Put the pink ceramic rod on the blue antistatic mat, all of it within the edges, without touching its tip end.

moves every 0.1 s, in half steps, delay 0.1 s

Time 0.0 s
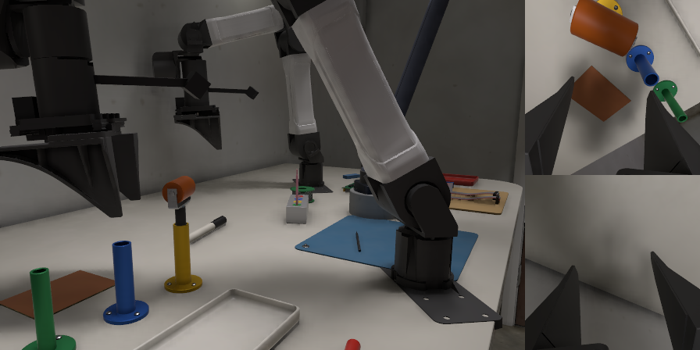C509 R474527494502600500510500401075 L463530357502600501510500401075

hold
L496488502500500504500
L490472505499502512500
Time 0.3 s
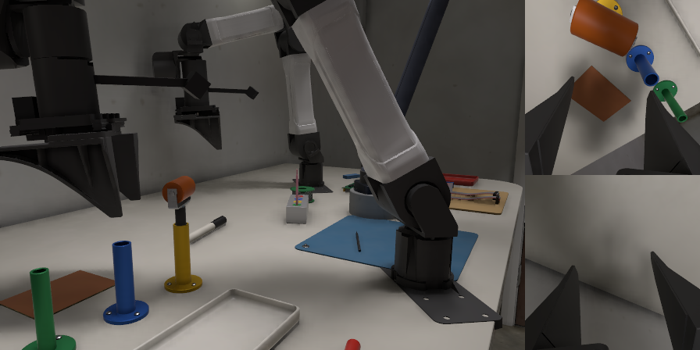C509 R474527494502600500510500401075 L463530357502600501510500401075

L483452519501502520500
L479438539506500525500
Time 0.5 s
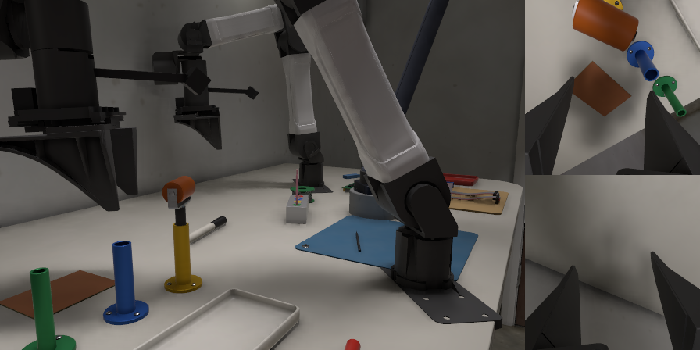C509 R474527494502600500510500401075 L462527358497600500510501400075

L479442563514496521500
L486454583523490514500
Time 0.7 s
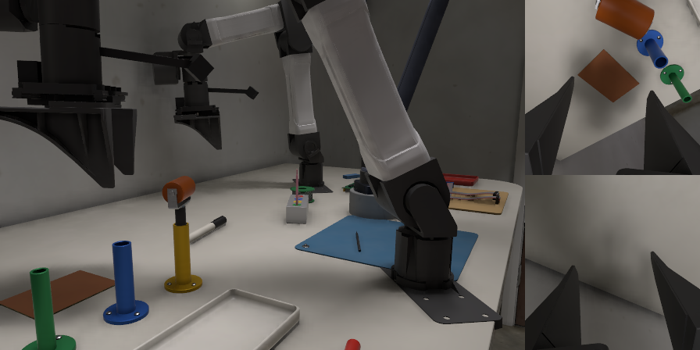C509 R474527494502600500510500401075 L460521362489599503510504401075

L501476594528488502500
L519494598531486490500
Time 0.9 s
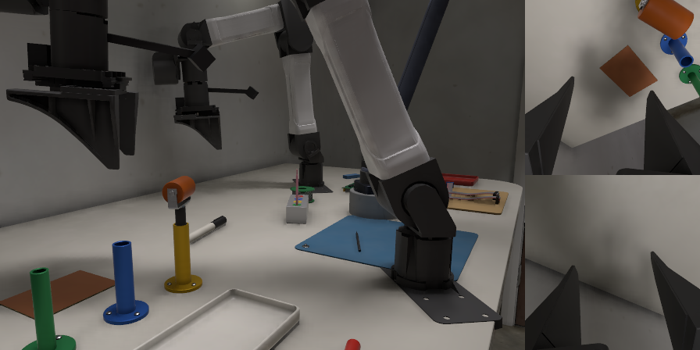C509 R474527494502600500510500401075 L459517371485598511513513402075

L533510591528488480500
L542518583524488474500
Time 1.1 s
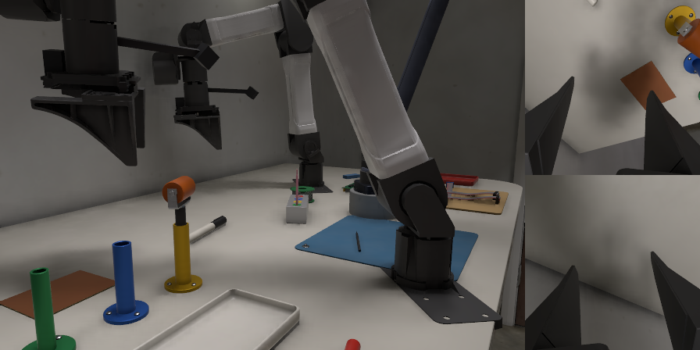C509 R474527494502600500510500401075 L461518381489597521519523404075

L547522574520490471500
L553526568516490467500
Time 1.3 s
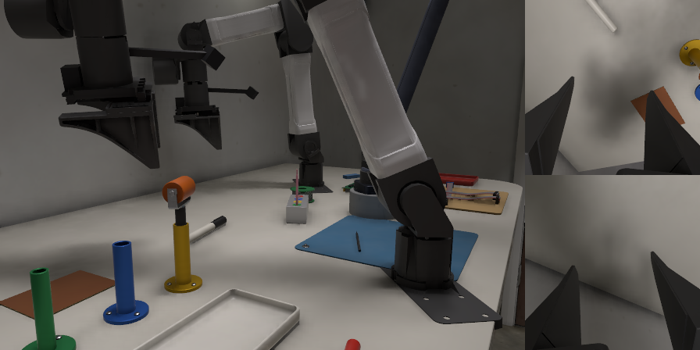C509 R474527494502600500510500401075 L465520389497596528525528407075

L560524563514490467500
L562520559512490467500
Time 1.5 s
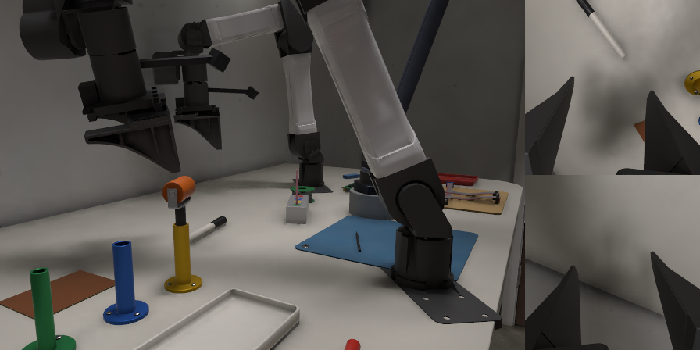C509 R474527494502600500510500401075 L470522395506594534531530410075

L562516555511490467500
L562514551508488469500
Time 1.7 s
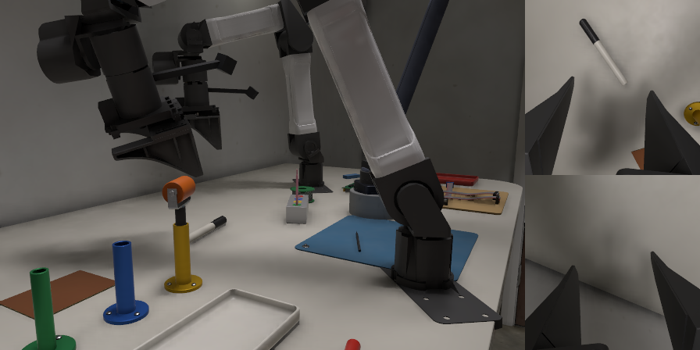C509 R474527494502600500510500401075 L476524401516591538538530412075

L563512549508488469500
L565510545506486468500
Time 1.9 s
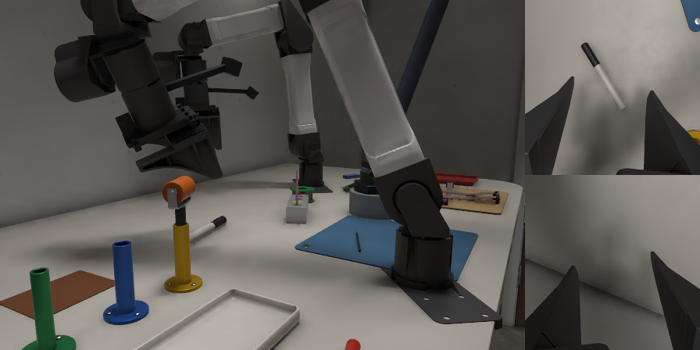C509 R474527494502600500510500401075 L483526406524588541545527415075

L561506543506484468500
L559504537504484468500
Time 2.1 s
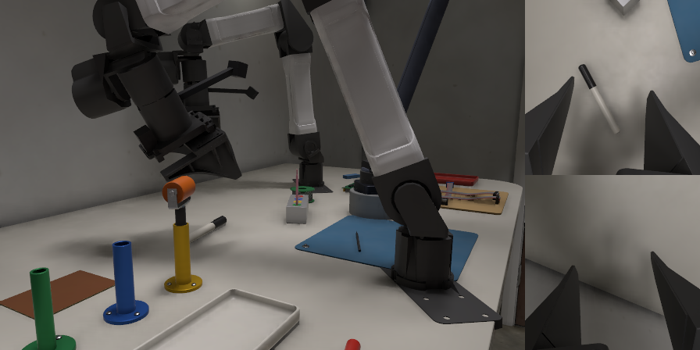C509 R474527494502600500510500401075 L489527410532584544552524418075

L554502532504484468500
L554502528502482468500
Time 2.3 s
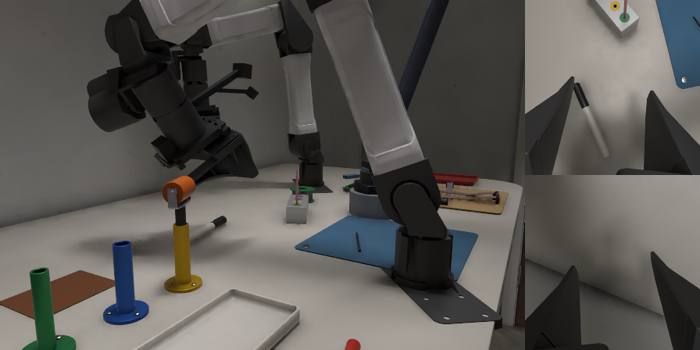C509 R474527494502600500510500401075 L494527414539579547559519421075

L550502524500484470500
L545506519500486472500
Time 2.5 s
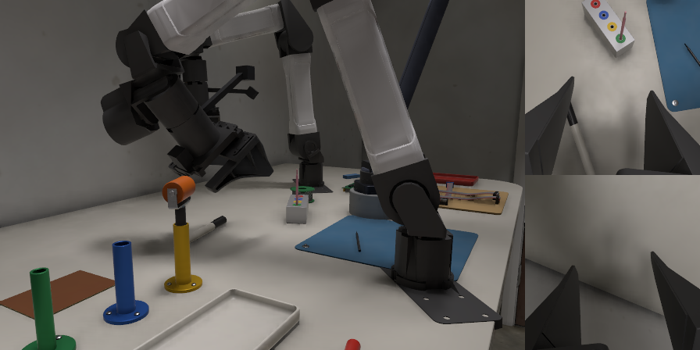C509 R474527494502600500510500401075 L500528416544574550565512425075

L537510517500488476500
L531514512499490482500
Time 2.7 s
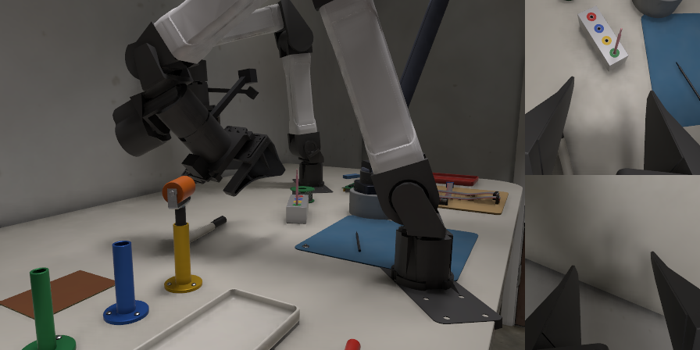C509 R474527494502600500510500401075 L505529419550569553570504429075

L521510508499494490500
hold
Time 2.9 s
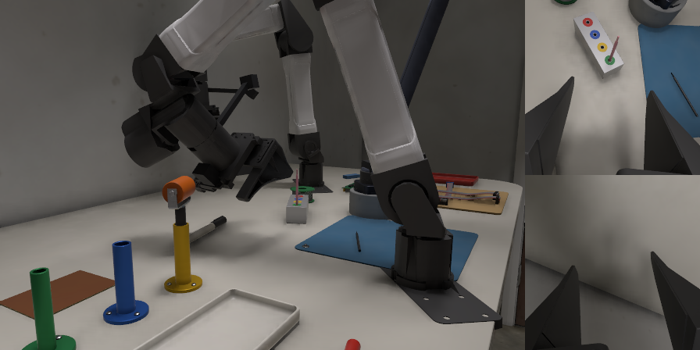C509 R474527494502600500510500401075 L507530419551567553572501430075

hold
L502500504502500500487
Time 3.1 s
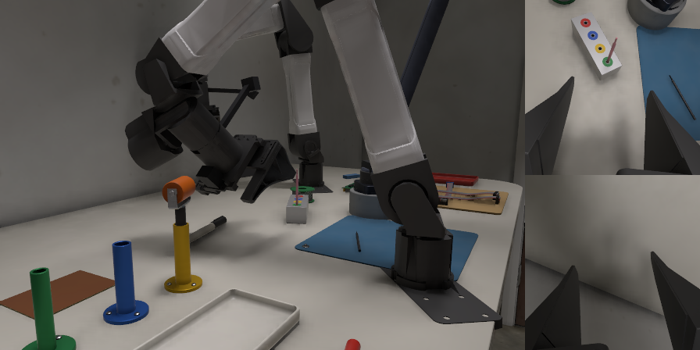C509 R474527494502600500510500401075 L507531419552567553572500431075

L507504509
L513512513502498500462
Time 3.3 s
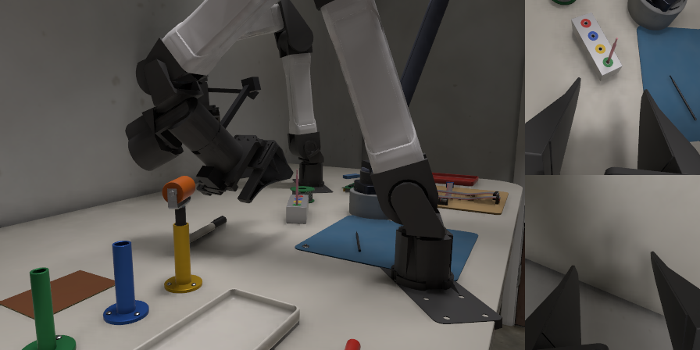C509 R474527494502600500510500401075 L507531420552567554572500431062

L519524519502498502500
L522532526504498502482
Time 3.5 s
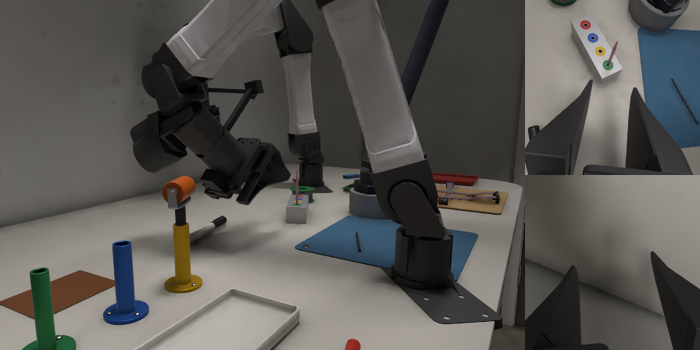C509 R474527494502600500510500401075 L509532421551567554572500431029

L526532528504498502500
L526528526504498500500
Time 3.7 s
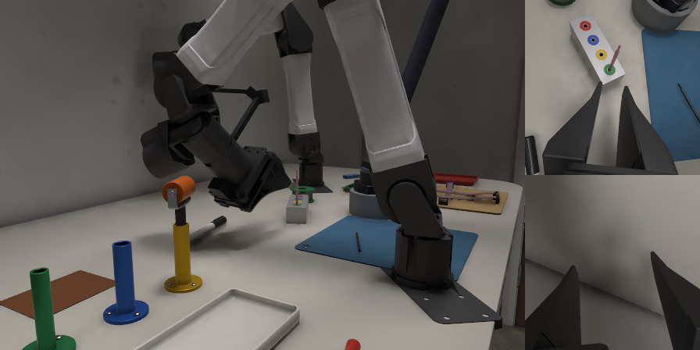C509 R474527494502600500510500401075 L511536424550566555573502431022

L522520522504498500500
L519512517
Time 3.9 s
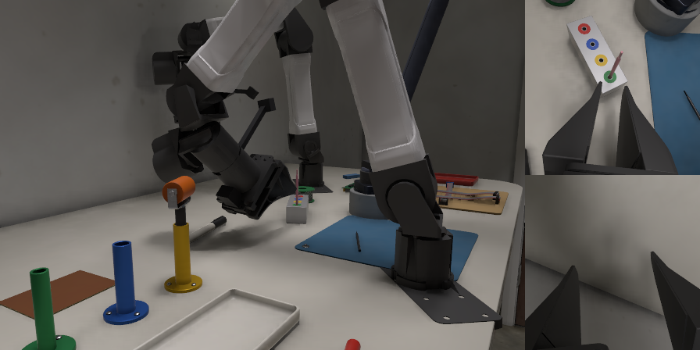C509 R474527494502600500510500401075 L514539426550566556573502432022

hold
L506502504
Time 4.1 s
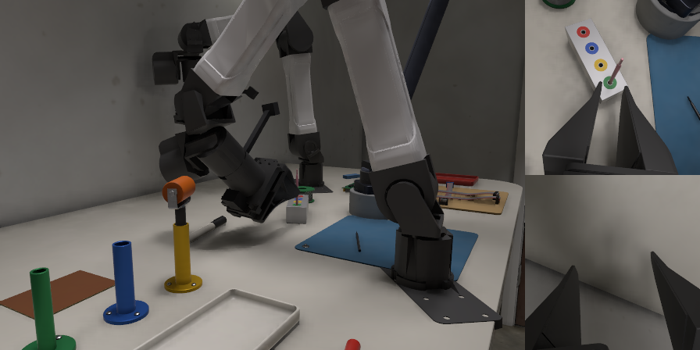C509 R474527494502600500510500401075 L515540428550566557574503432022

hold
L502498500
L504498502
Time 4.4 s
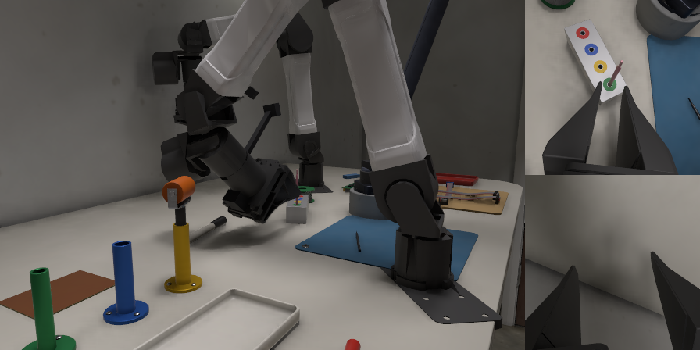C509 R474527494502600500510500401075 L515540428550566557574503432022

L508500507
L507502509502500500492
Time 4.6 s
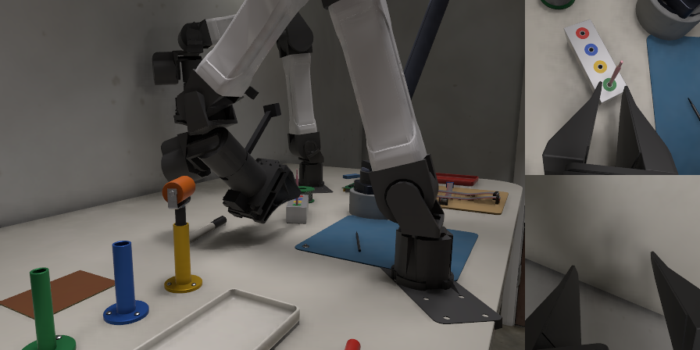C509 R474527494502600500510500401075 L515540428550566557574503432022

L507502509
L507502509
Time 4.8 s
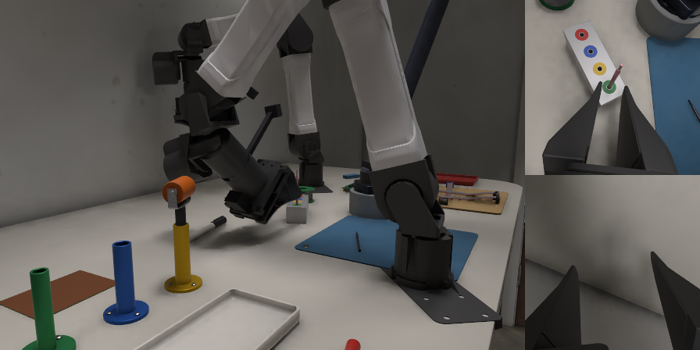C509 R474527494502600500510500401075 L516541429550566557574503432015

hold
hold
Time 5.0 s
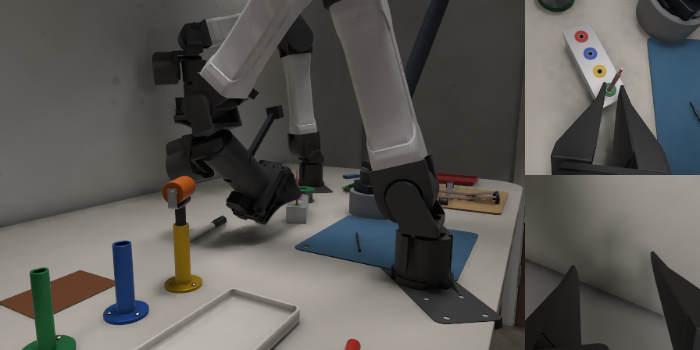C509 R474527494502600500510500401075 L517541430550566557574503432014

hold
L502496500502500500486
hold
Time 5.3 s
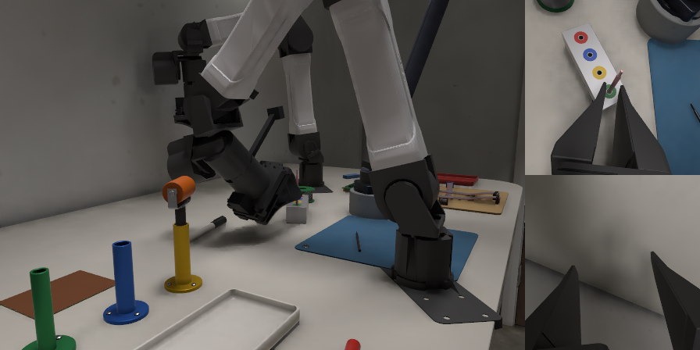C509 R474527494502600500510500401075 L517542430550566557573503432014

hold
hold
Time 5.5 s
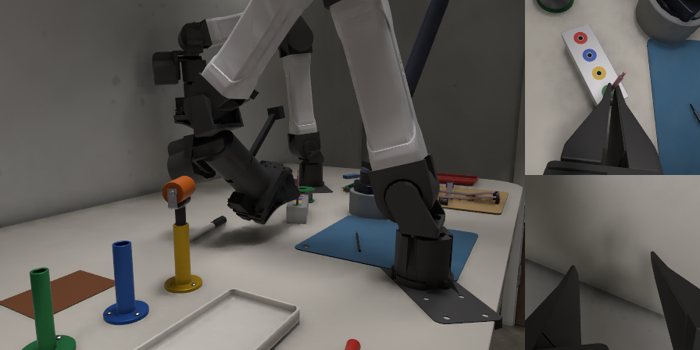C509 R474527494502600500510500401075 L517541430550565557574503432003

L500490502
L500478502
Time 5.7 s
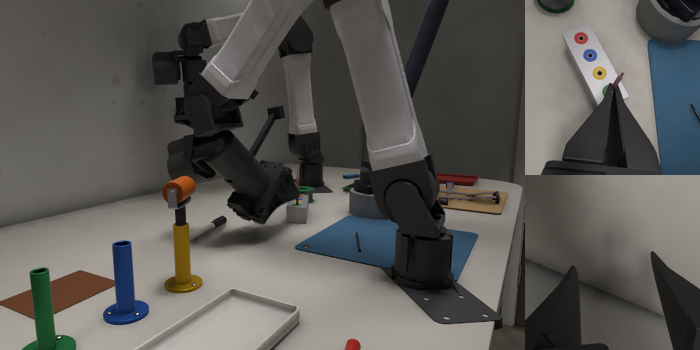C509 R474527494502600500510500401075 L517541430550565557574503432003

L498462502
L498446500500500502500
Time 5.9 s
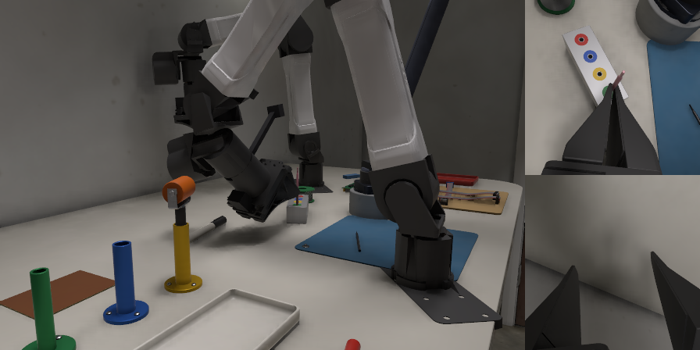C509 R474527494502600500510500401075 L517540430550565557573503432003

L502446496499506512500
L509466489496514524500
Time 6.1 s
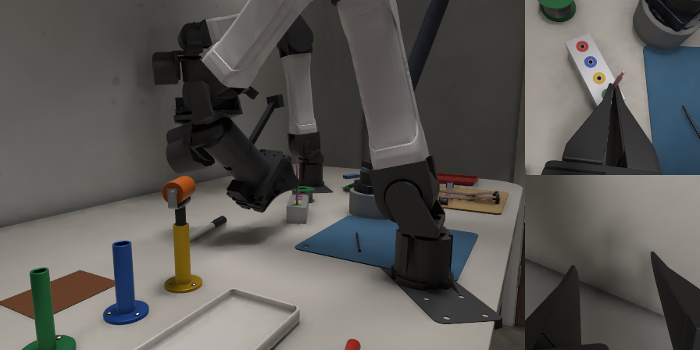C509 R474527494502600500510500401075 L517534430549566557573504432003

L511486483494518532500
L514500479493518536500
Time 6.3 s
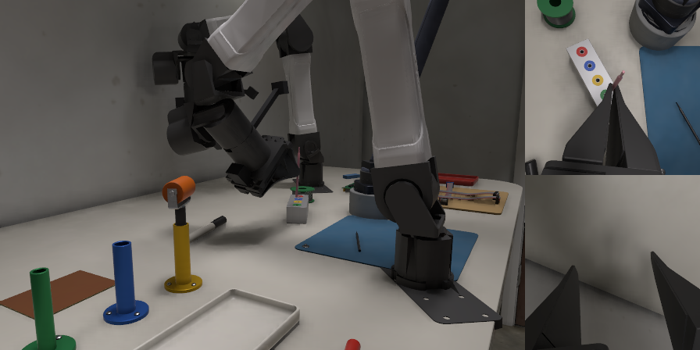C509 R474527494502600500510500401075 L517531429547570554570508429003

L514504479493518536500
L518506477493520536500
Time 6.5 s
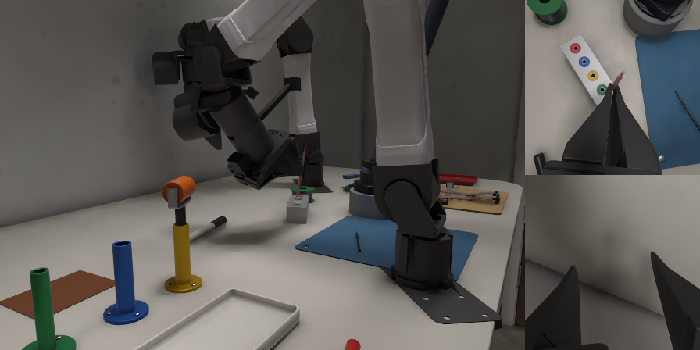C509 R474527494502600500510500401075 L518531427542576550564514425003

L520506477493520538500
L522506476493520538500
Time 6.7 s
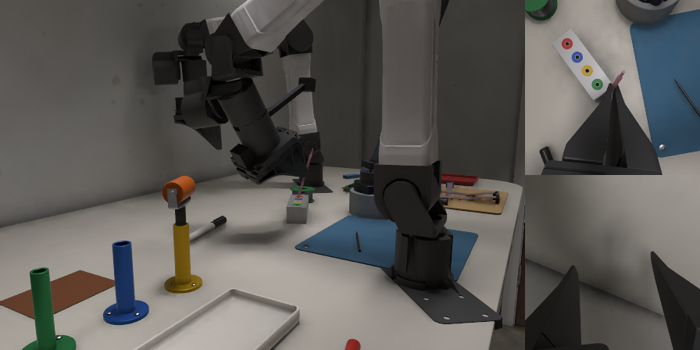C509 R474527494502600500510500401075 L520531425535582545557519420003

L522508478493520536500
L524510478495520536500
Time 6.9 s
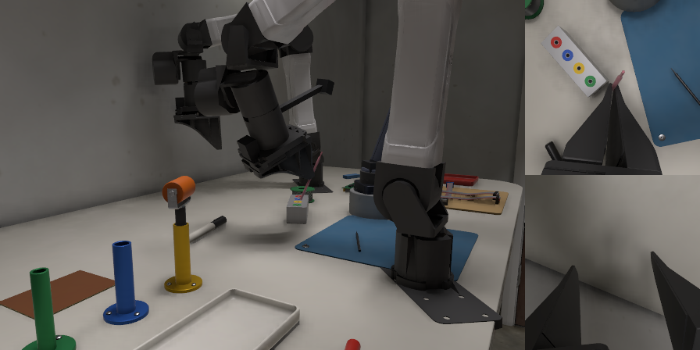C509 R474527494502600500510500401075 L522532422527587541549524416003

L528510478495520536500
L530510480493518536500
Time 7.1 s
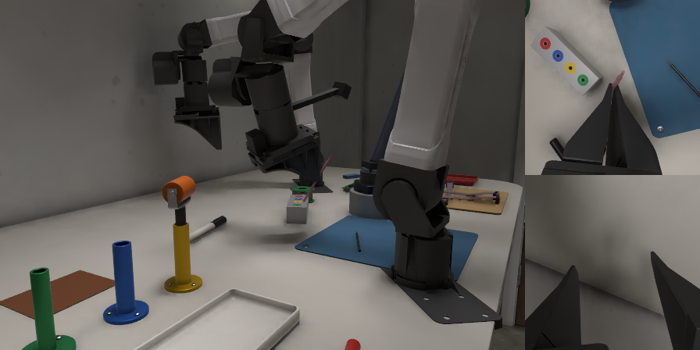C509 R474527494502600500510500401075 L525533420517591537538529412003

L531510482493518534500
L531512484495520534500
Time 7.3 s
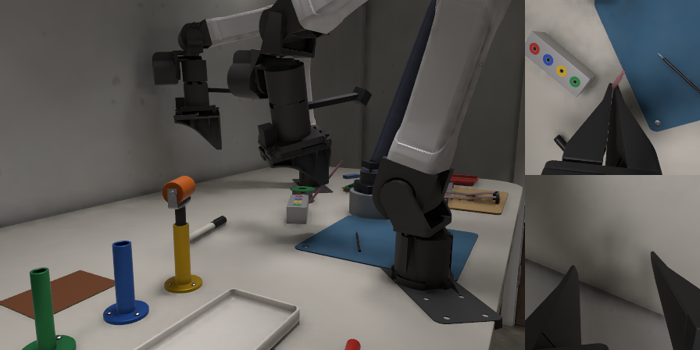C509 R474527494502600500510500401075 L528534418508594534529530409003

L533512484495520534500
L535512487495520534500
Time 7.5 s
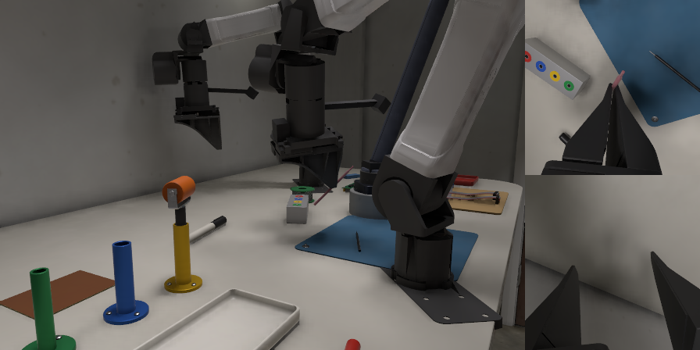C509 R474527494502600500510500401075 L531535417501595532521531407003

L535512487493518534500
L537514487491518533500
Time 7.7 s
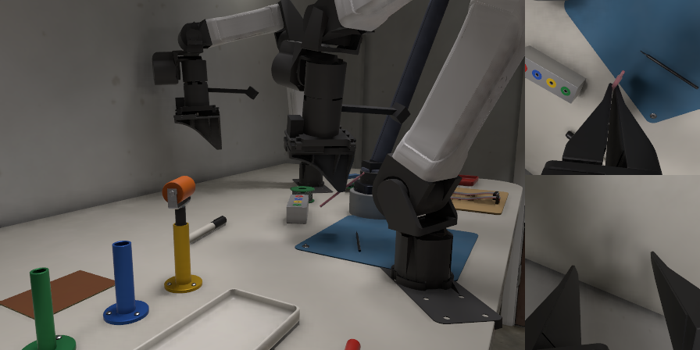C509 R474527494502600500510500401075 L534536415492595530511531406003

L537514487491518533500
L535514489494520532500
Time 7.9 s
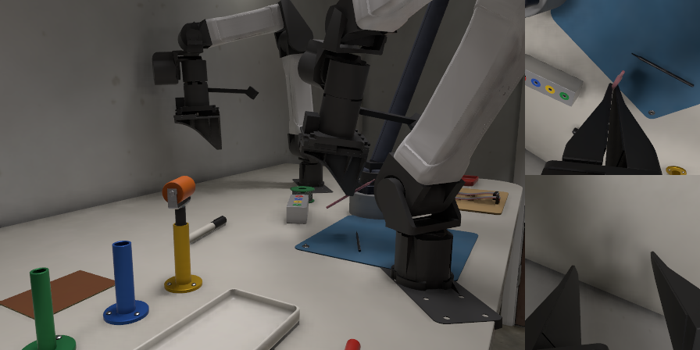C509 R474527494502600500510500401075 L539537414481594528499528404003

L533516490494520532500
L531518492491520533500
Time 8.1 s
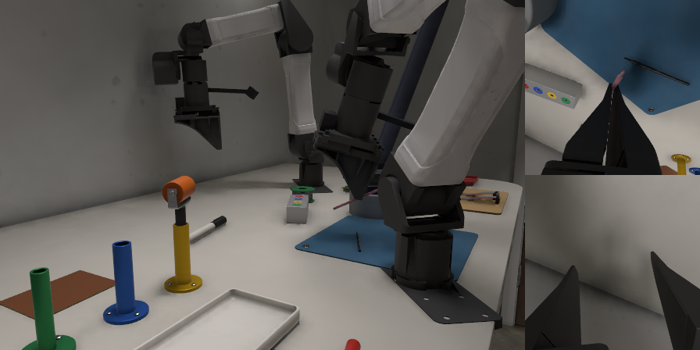C509 R474527494502600500510500401075 L542538413474593527492526404003

L531516494491520533500
L528514498493520534500
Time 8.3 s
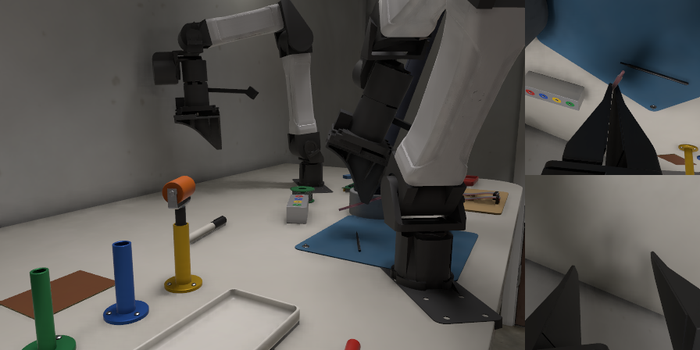C509 R474527494502600500510500401075 L545540412466590527483522404003

L526514498495518534500
L522514500496518532500
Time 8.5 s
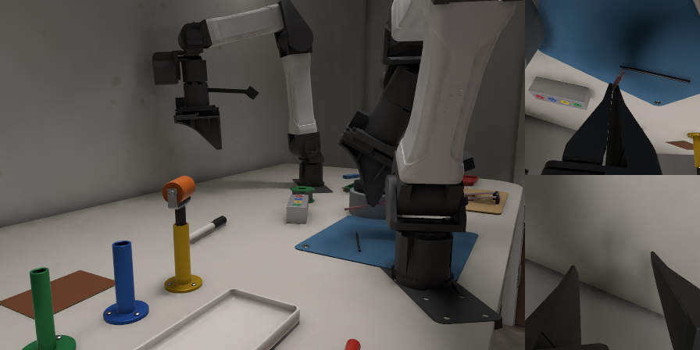C509 R474527494502600500510500401075 L548541412458587527474518405003

L518520499494514526500
L516526499497510520500
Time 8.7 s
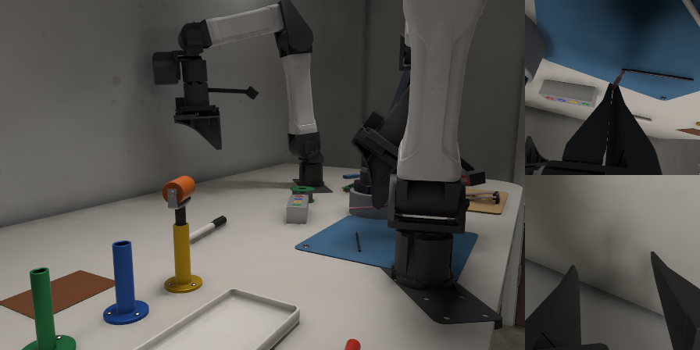C509 R474527494502600500510500401075 L550543412451582529467513407003

L512524499497506512500
L504514498500502506500
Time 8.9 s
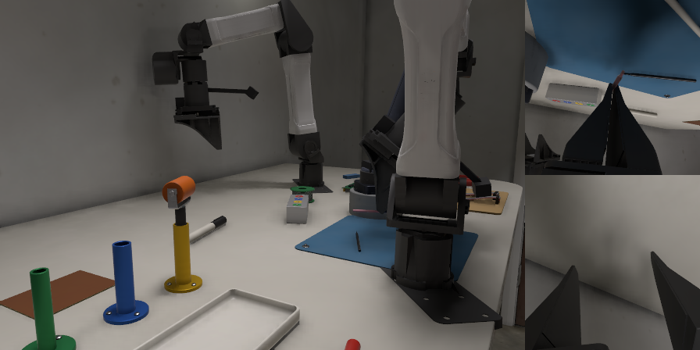C509 R474527494502600500510500401075 L552545412446579529463509408003

hold
hold
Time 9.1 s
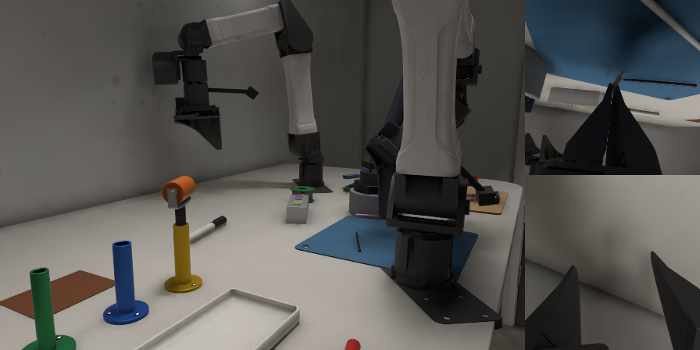C509 R474527494502600500510500401075 L553547412445578529462507408003

L502510502
L506518506502502502500
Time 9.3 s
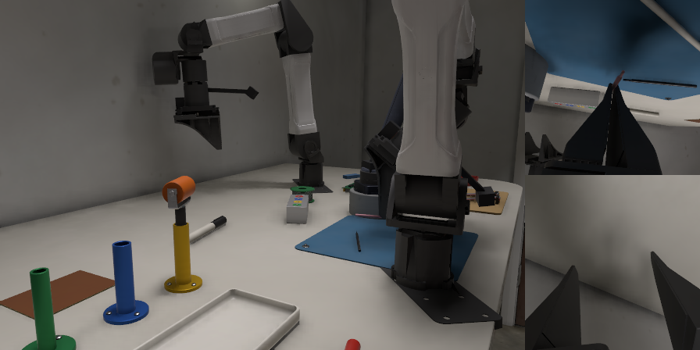C509 R474527494502600500510500401075 L553547412445578529462508408003

L507522509
L507522509502502502500
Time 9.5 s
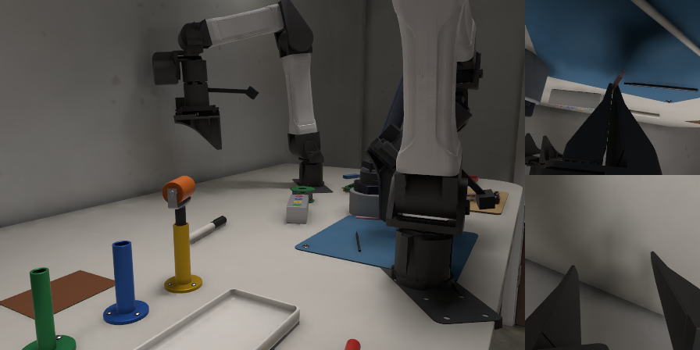C509 R474527494502600500510500401075 L554548413445578530461508408003

L506518506
L502514502
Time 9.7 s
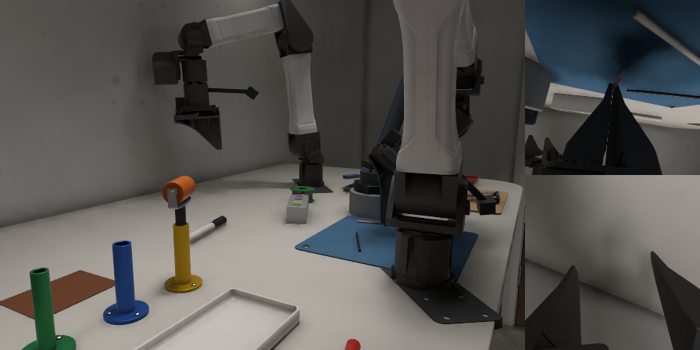C509 R474527494502600500510500401075 L554550414445578530461508408003

L500512502
L498514502
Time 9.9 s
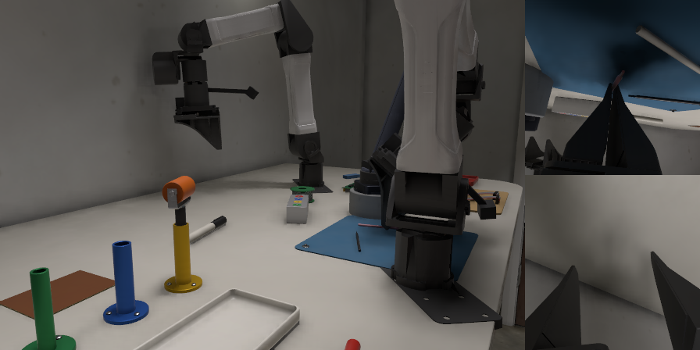C509 R474527494502600500510500401075 L555552414445577531460508408003

hold
hold
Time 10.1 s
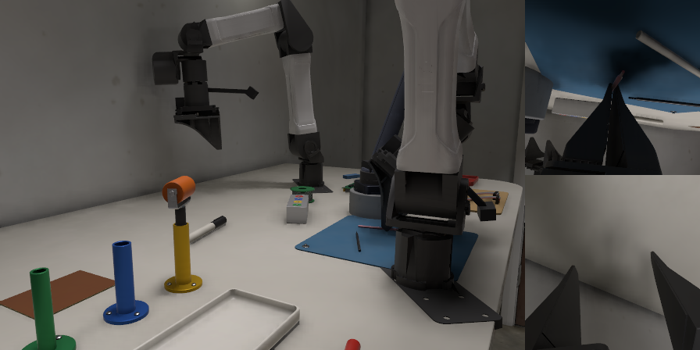C509 R474527494502600500510500401075 L555552414445577531461508408003

L500510500500500500512
hold
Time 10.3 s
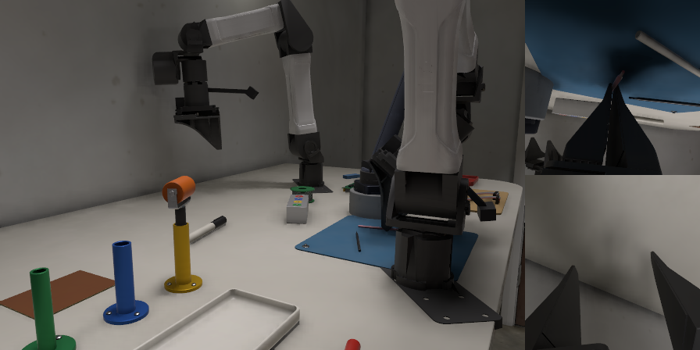C509 R474527494502600500510500401075 L555552414445577531460508409005

hold
hold
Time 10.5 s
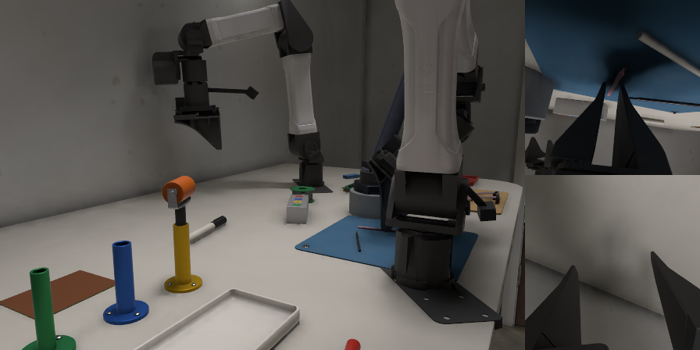C509 R474527494502600500510500401075 L555552414445577531460508409015

L500508498
L500492498502500500500
L502472498502500500515
L510446497502500498500
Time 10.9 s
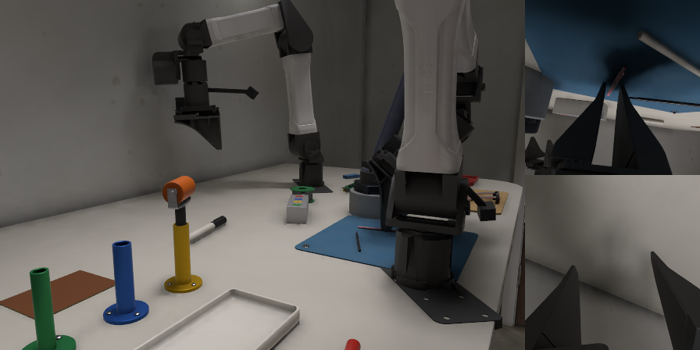C509 R474527494502600500510500401075 L555552414445577531460508409015

L518430495502500496540
L523428490500500496537
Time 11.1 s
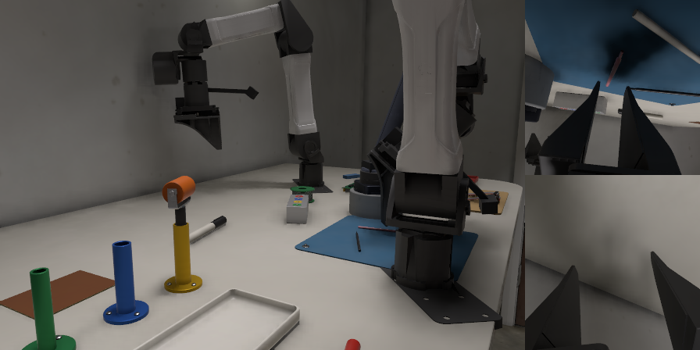C509 R474527494502600500510500401075 L555547413445577531460508409030

L521434484498498498523
L519446485498498500500
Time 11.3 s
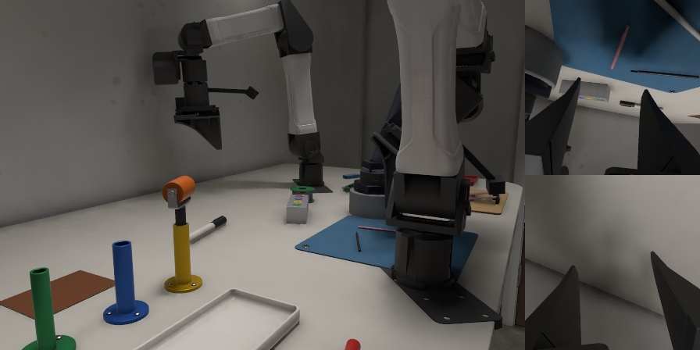C509 R474527494502600500510500401075 L558539412446578531460509409074

L515462489498500502500
L508480495
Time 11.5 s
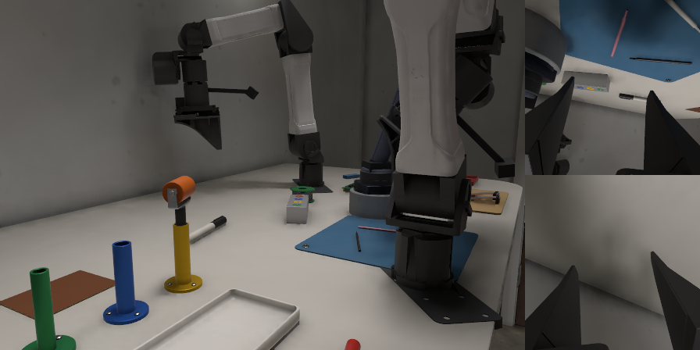C509 R474527494502600500510500401075 L559534411446578531461508408075

hold
hold
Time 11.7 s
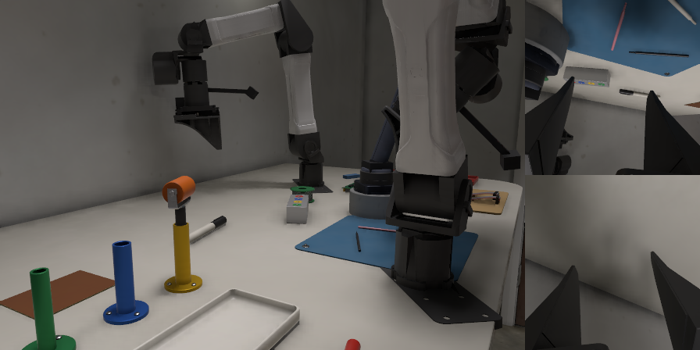C509 R474527494502600500510500401075 L560532410445578530460507409075

L502498500
hold
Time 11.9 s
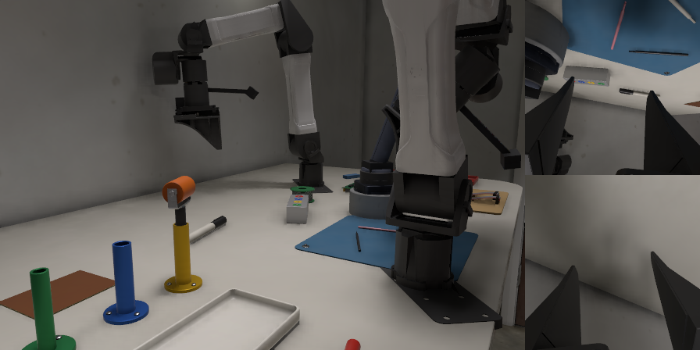C509 R474527494502600500510500401075 L560532410445578530460507409075

hold
hold
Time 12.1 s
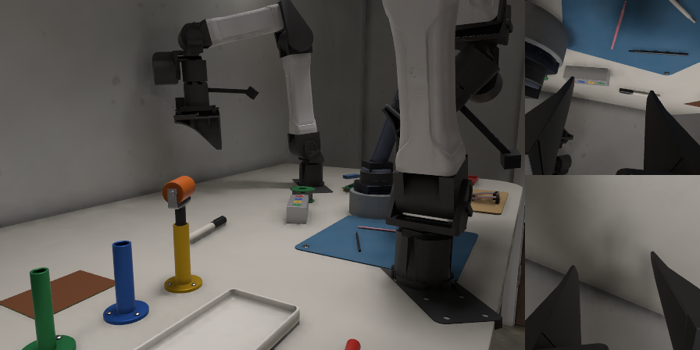C509 R474527494502600500510500401075 L560532410445578530460507409075

hold
hold
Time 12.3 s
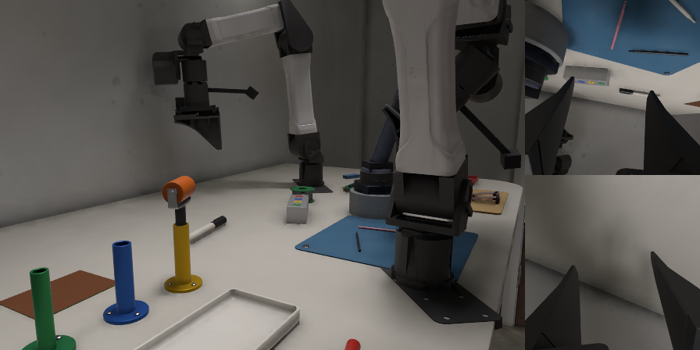C509 R474527494502600500510500401075 L560532410445578530460507409075

hold
hold
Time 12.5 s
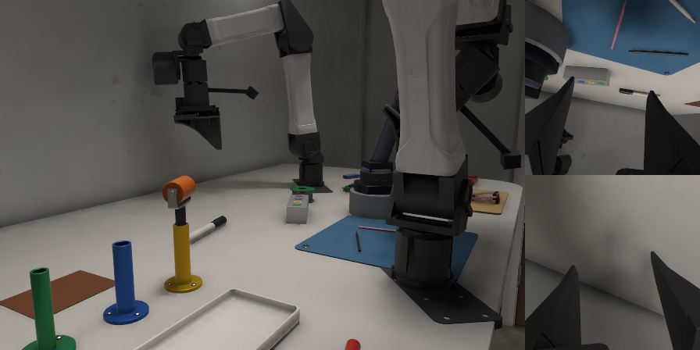C509 R474527494502600500510500401075 L560532410445578530460507409075

done
